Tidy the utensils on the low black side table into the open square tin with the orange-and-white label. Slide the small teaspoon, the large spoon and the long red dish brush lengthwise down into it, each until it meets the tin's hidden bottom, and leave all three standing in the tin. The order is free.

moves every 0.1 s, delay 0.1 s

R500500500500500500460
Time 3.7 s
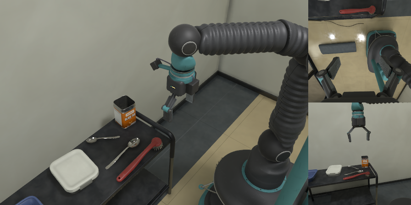C542 R520660419500600500564500577096e612620442

R493509506500497501460
R481523516501492504460
R473533523501489506500
R471534526502488506500
R471534526502488507460
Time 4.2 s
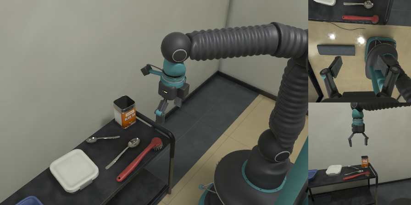C542 R512670426495600501554503584082e610621442

R471535525502488507460
R471535526502488507477
R471534526502487507500
R471534525502487507500
R471534525502488507500
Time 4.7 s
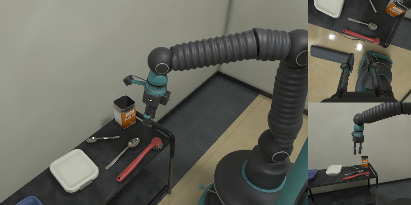C542 R496689440483599501533505594030e603621442

R471535526502488506500
R471535526502488506500
R471535526501488507500
R471535526501488507500
R471535526502488507500
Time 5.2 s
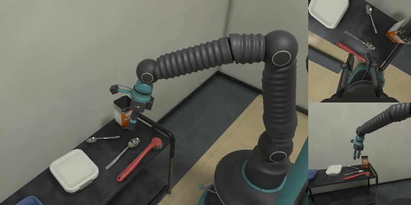C542 R481708453473596498511505599030e590623445

R470535525502488507500
R470534525502488507500
R471535526502487506500
R471535526502487507500
R471535526502488507500
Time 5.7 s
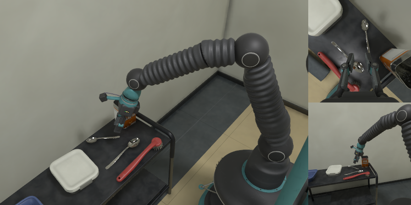C542 R465726467464593493487502599030e573629451

R478525519501492505500
R489512509501496503500
hold
hold
hold
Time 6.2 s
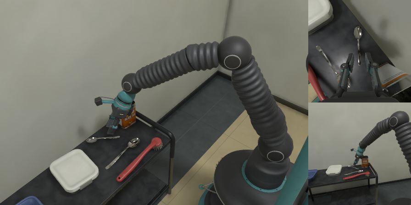C542 R458735473459591491477500597030e563635457

hold
R501518498500502500500
R501534496500503500500
R501532496
R501518498500501500500
R501508500
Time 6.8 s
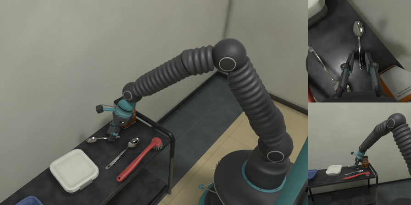C542 R458745472458591492480500598030e559637457

hold
R500504500500500499490
R500504500500500499490
R500504500500500500490
hold
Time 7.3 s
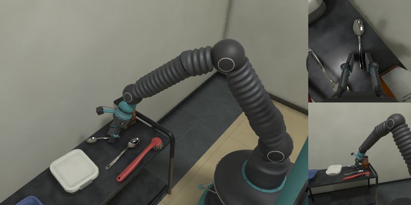C542 R458746472459591492480500598030e558638457

hold
R500504501500500499477
hold
R500504500500500500500
hold
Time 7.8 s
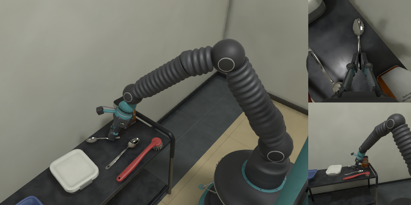C542 R458746472459591492480500598008e558638457

hold
R503485499503496494500
R506466499507493488500
R508454502510492485500
R508456504510493484500
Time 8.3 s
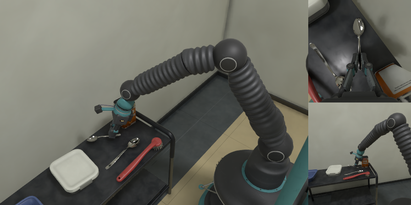C542 R459740471466594494475497597008e560636455

R507458504509493485500
R507460505509492485500
R506462506510492485500
R506465507510492485500
R506468509509492485500
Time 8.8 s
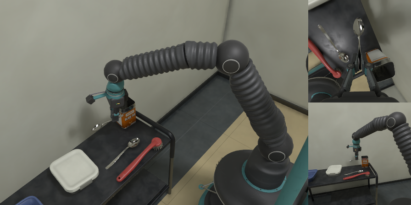C542 R463718474493599509460489591008e559636452

R506469509509492484500
R505472510509492484500
R505475511510492485500
R505478513510492485500
R505480514510492485500
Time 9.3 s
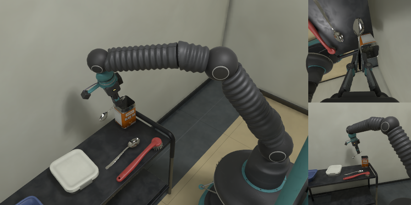C542 R466702479517595526444488582008e552641451

R505483515509493485500
R506486516509493485500
R506489517509492485500
R506491518510492485500
R506494519510492485500
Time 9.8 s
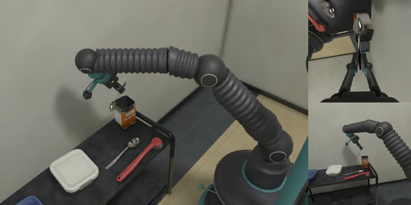C542 R469694487536582545430492571008e544648450

R506497520510492485500
R506499521509492485500
R506500519508492486500
R504500512506495492500
hold
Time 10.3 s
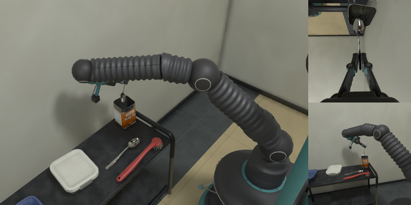C542 R472692498548561563419502559008e540651451

hold
hold
R501518500
R501537501
R501546502
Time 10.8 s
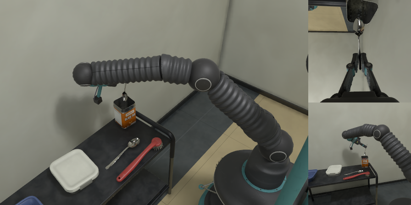C542 R472695499548558566418502558008e540651450

R501545501
R501545501
R501543500
R501532500
R500519500
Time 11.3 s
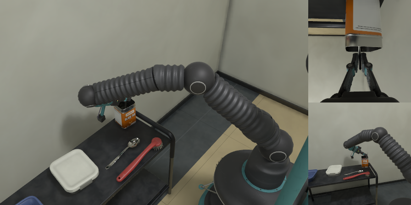C542 R473719499548558566418502558008e536656451

R500507500
R500503500499500500500
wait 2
R500501499499500500510
R500500499499500500508
hold
R500500500
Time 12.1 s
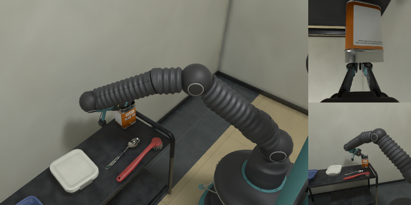C542 R473723499548558565418503558008e535657451

R500500500500500500500
hold
hold
hold
R496484490498501502500
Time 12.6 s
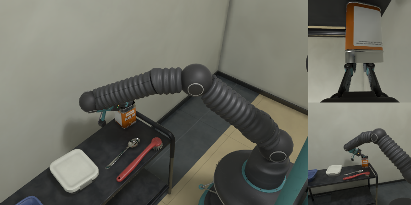C542 R473724499548558565418503558016e535657451

R492470478495501504514
R491471466494501506500
R493484458494502506500
R495497452493502506500
R496505450492502506500
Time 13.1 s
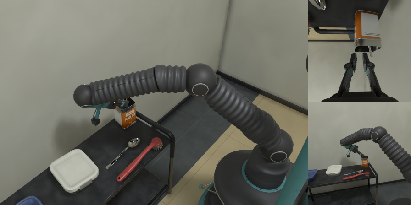C542 R470714486545567560419501559016e538654446

R495514450492502506500
R494521452492502507500
R494528454492502507500
R494531456492502507500
R494533456492502507500
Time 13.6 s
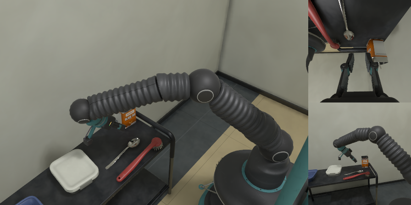C542 R467722459538579548421500562030e539653438

R494530459492502506500
R496519474494502504500
R499507491
hold
hold
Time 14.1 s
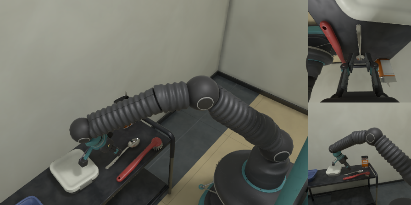C542 R465734443532587539423500564030e537655433

hold
hold
R500520500
R499537500
R500535500
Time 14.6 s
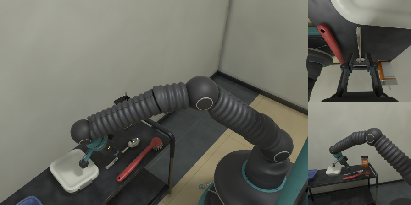C542 R465739443532587538423500564030e537655433

R500518500
R500507500
hold
R500502500500500500490
R500502500500500500490
R500502500500500500490
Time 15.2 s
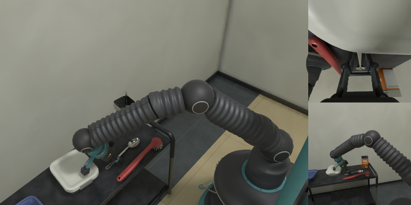C542 R464746443532587539423500564030e534658432

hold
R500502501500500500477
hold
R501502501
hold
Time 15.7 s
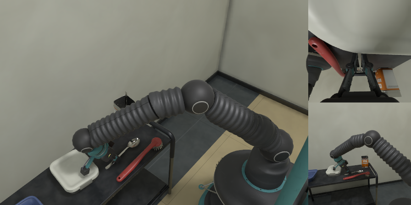C542 R464746443532587538423500564010e534658432

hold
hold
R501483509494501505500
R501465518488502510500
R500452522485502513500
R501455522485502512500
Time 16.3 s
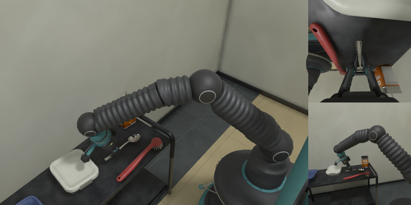C542 R465737448524593528424500565011e540652437

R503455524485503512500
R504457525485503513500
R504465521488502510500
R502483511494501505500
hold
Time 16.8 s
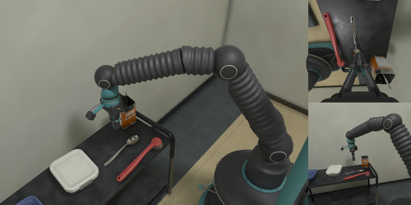C542 R466716460505600503427501568000e557638448

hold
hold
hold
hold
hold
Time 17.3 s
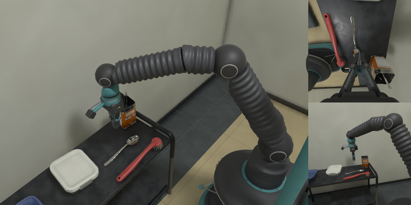C542 R466716460504600503427501568000e557637448

hold
hold
hold
R498511493505499496530
R497522485509498492500
R496529481511498490500
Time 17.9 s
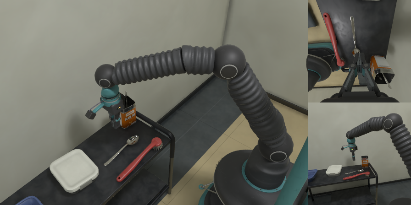C542 R466717459506600505427501568000e556638448

R496527482512498491500
R496528482512498490500
R497526483511498491500
R498517490507499495500
hold
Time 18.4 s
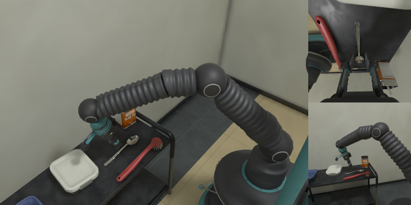C542 R464732449523594526424500565030e542649439

R500500500500500500500
R500500500
R500503500
R500519500
R500536499
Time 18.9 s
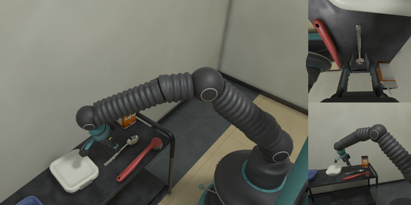C542 R463734448524593529424500565030e541650438

R500533499
R500518500
R500507500
hold
R500502500500500500470
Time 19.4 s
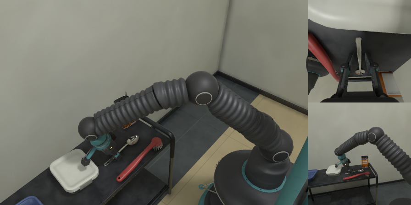C542 R463746448524593529424500565030e537654437

hold
hold
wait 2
R501502501
hold
hold
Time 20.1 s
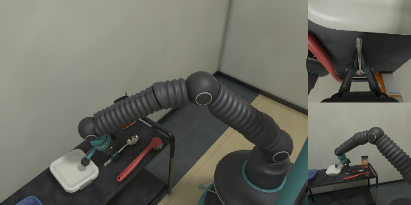C542 R463746448524593529424500565010e537654437

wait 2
R503484507494499505500
R505466513487498510500
R506453516485498512500
R506456516485498512500
R507456518485498512500
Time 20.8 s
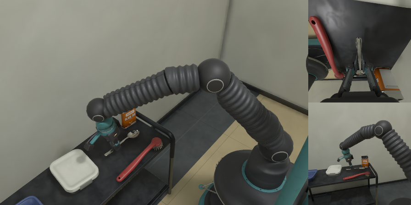C542 R465735452513598515423500563010e548644443

R508457519485497512500
R510458520485497512500
R510459522486498512500
R510461523486498512500
R509464522485497512500
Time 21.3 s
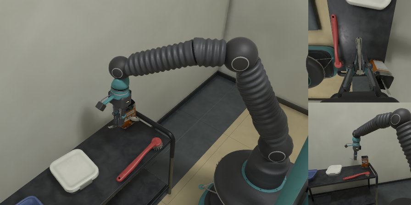C542 R469712462490599487420499560010e567632452

R508467522485497512500
R506470523485498512500
R504473524485498512500
R503477524485498512500
R502481523486497512500
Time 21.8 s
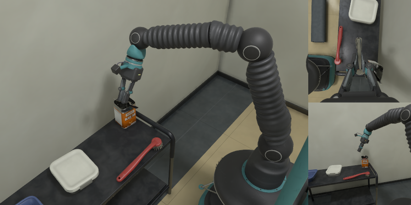C542 R473695475470587460418497557010e578628459

R500484523486497512500
R497487523485498512500
R496490523485498512500
R494495522485498512500
R493498520486498512500
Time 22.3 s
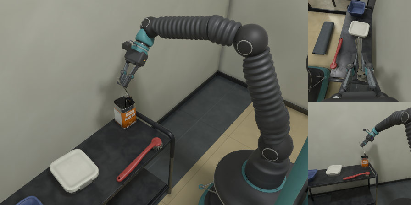C542 R472686487455564438416494554010e576631469

R495499513491498508500
hold
hold
hold
hold
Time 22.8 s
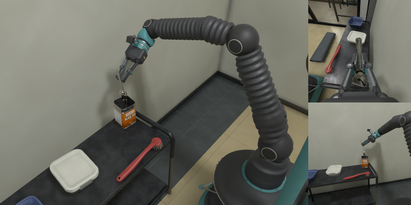C542 R470686493450550429416491553010e573635475

R499519498
R499538496
R499546496
R499544496
R499545496
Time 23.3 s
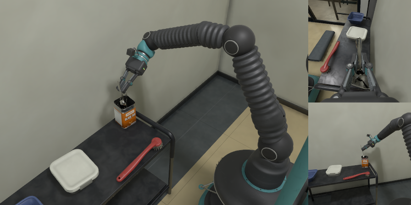C542 R470701491450549429416491553010e570636477

R500543497
R500532499
R500518499
R500507500
hold
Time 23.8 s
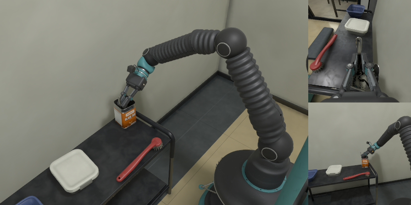C542 R470717490450549429416491553010e565640480

R501504501
hold
R500504501501500499512
R500502501
R500500500
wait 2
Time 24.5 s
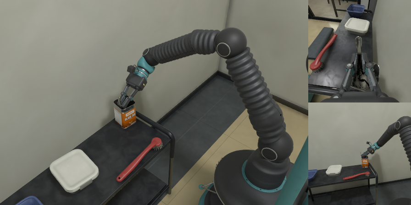C542 R470717490450549429416491553017e565641480

hold
hold
R500499500
hold
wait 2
R508486502503501497500
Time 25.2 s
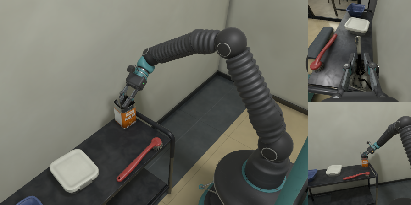C542 R470717490450550429416491553022e565640480

R516475502507502493524
R524478494509503491500
R528493483510504490500
R531504473511504490500
R531513467512503489500
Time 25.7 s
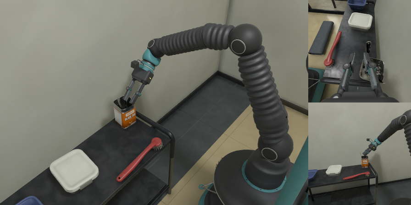C542 R479709487454563438417495556022e576632471

R527519463512503488500
R523522462512503489500
R518525461512503489500
R514526460511504489500
R512528459511504488500
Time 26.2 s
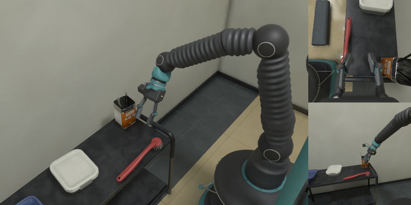C542 R493720468465583457420498560046e588624455

R511526461511503489500
R506516476507502494500
R502505492
hold
hold
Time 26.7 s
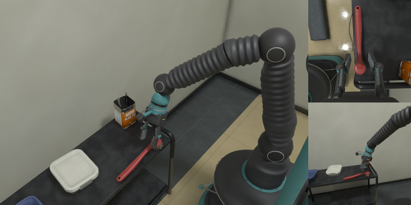C542 R497730453476593472423499564046e589624449

R500520500
R500538500
R501534500500500499500
R501516500
R500506500
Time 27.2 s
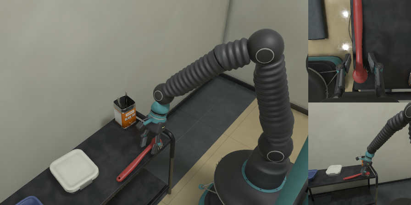C542 R497742453476593471423500564046e583626451

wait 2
R500499500500500500460
R500500500500500500460
R500500500500500500460
hold
R500499500500500500461
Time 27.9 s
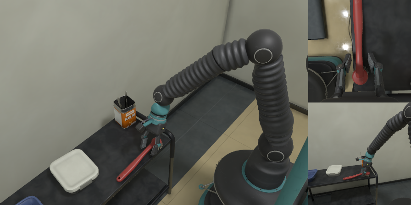C542 R497743453476593471423500564039e582626451

hold
R500500500
hold
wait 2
R495478507505496501500
R490456514510492501500
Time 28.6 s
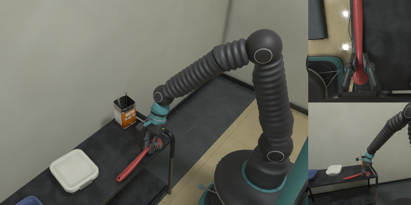C542 R497743453476593471423500564016e582626451

R489446516512490500500
R489447515512490500500
R488447514512491500500
R488447513512491500500
R488448512512491500500
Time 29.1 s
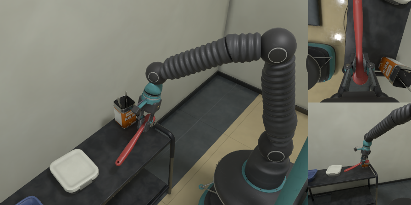C542 R491716460479597487414488549016e590623448

R488447511513491501500
R487449511513490501500
R487452512512490500500
R487456515512490500500
R487458516513490501500
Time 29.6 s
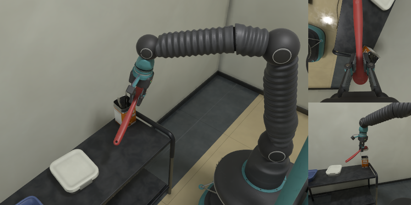C542 R484689467479598506407478529016e591623447

R487460518514490501500
R487464520514490500500
R488468523514489500500
R488471524514489501500
R487474526514489501500
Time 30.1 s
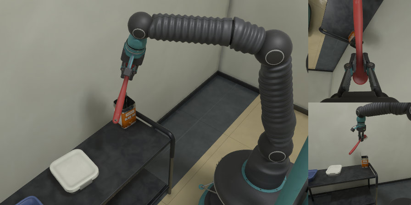C542 R478668477476594525404474504016e586624447

R487478527515489501500
R488481529515489501500
R489484530515488501500
R490489531516488500500
R491492528516488501500
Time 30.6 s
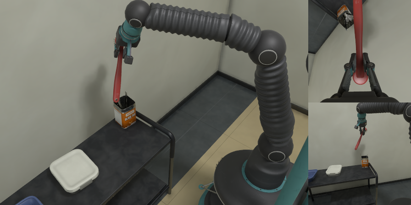C542 R470656494466583545406476474016e583625449

R491497523516488501500
R493502518516488501500
R494510511515488501500
R495515505515488501500
R496522499515489500500
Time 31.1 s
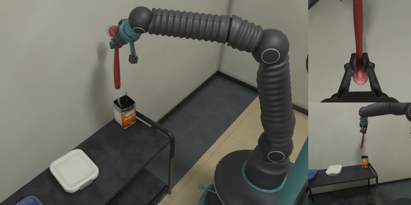C542 R466656503455569557414485451016e586624449

R497529494515489500500
R499535489515488501500
R500538485514488501500
R501525488508493500500
R501509495
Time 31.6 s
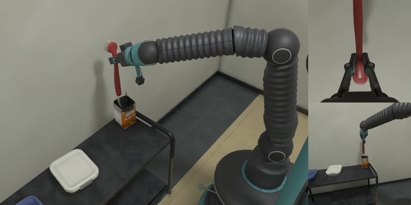C542 R465672499441551563427501431016e592623447

hold
hold
R499518501500498500500
R499537501501497500500
R499546501501497500500
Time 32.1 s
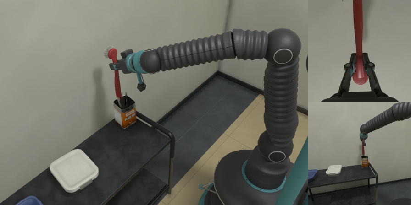C542 R465677498440550562429502429016e592623446

R500544500500497500500
R500545501
R500542501
R500532500
R500518500
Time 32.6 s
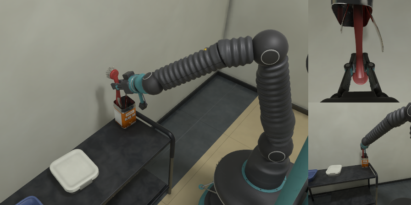C542 R464702499437550560432503427016e584625448

R500507500
hold
hold
R500504500499500499523
hold
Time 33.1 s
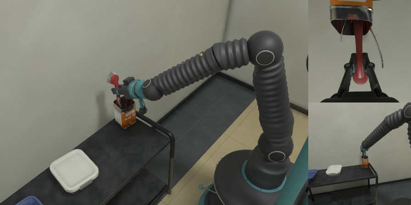C542 R464706498437549560432503427016e581626449

hold
hold
R500500501500500500500
hold
R502497499
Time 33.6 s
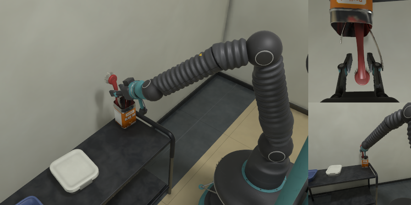C542 R464707498437550560432503427039e581626449

R512484489
R521470480500500500540
R524461477500500500540
R522461479500500500540
R520458481500500500540
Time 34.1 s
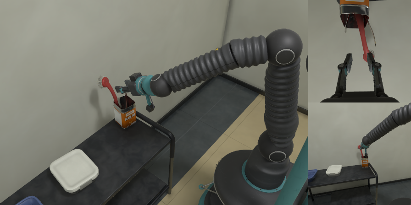C542 R473694491437550560432503427039e593623445

R517460483500500500540
R510475489499500500540
R503492497499500499526
hold
hold
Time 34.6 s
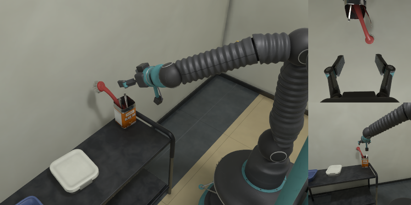C542 R479681485438550560432503427079e606621443

R500500500
hold
hold
hold
hold
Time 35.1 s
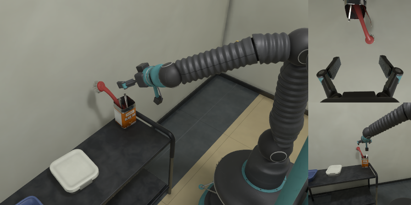C542 R479681485438550560432503427096e606621443

hold
hold
hold
hold
hold
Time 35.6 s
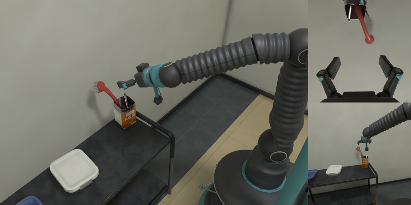C542 R479681485438550560432503427096e606621443

hold
hold
hold
hold
hold
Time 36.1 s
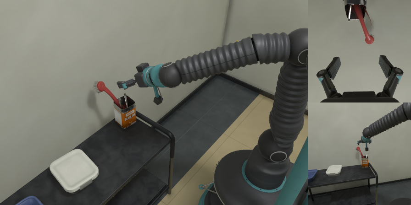C542 R479681485438550560432503427096e606621443

done
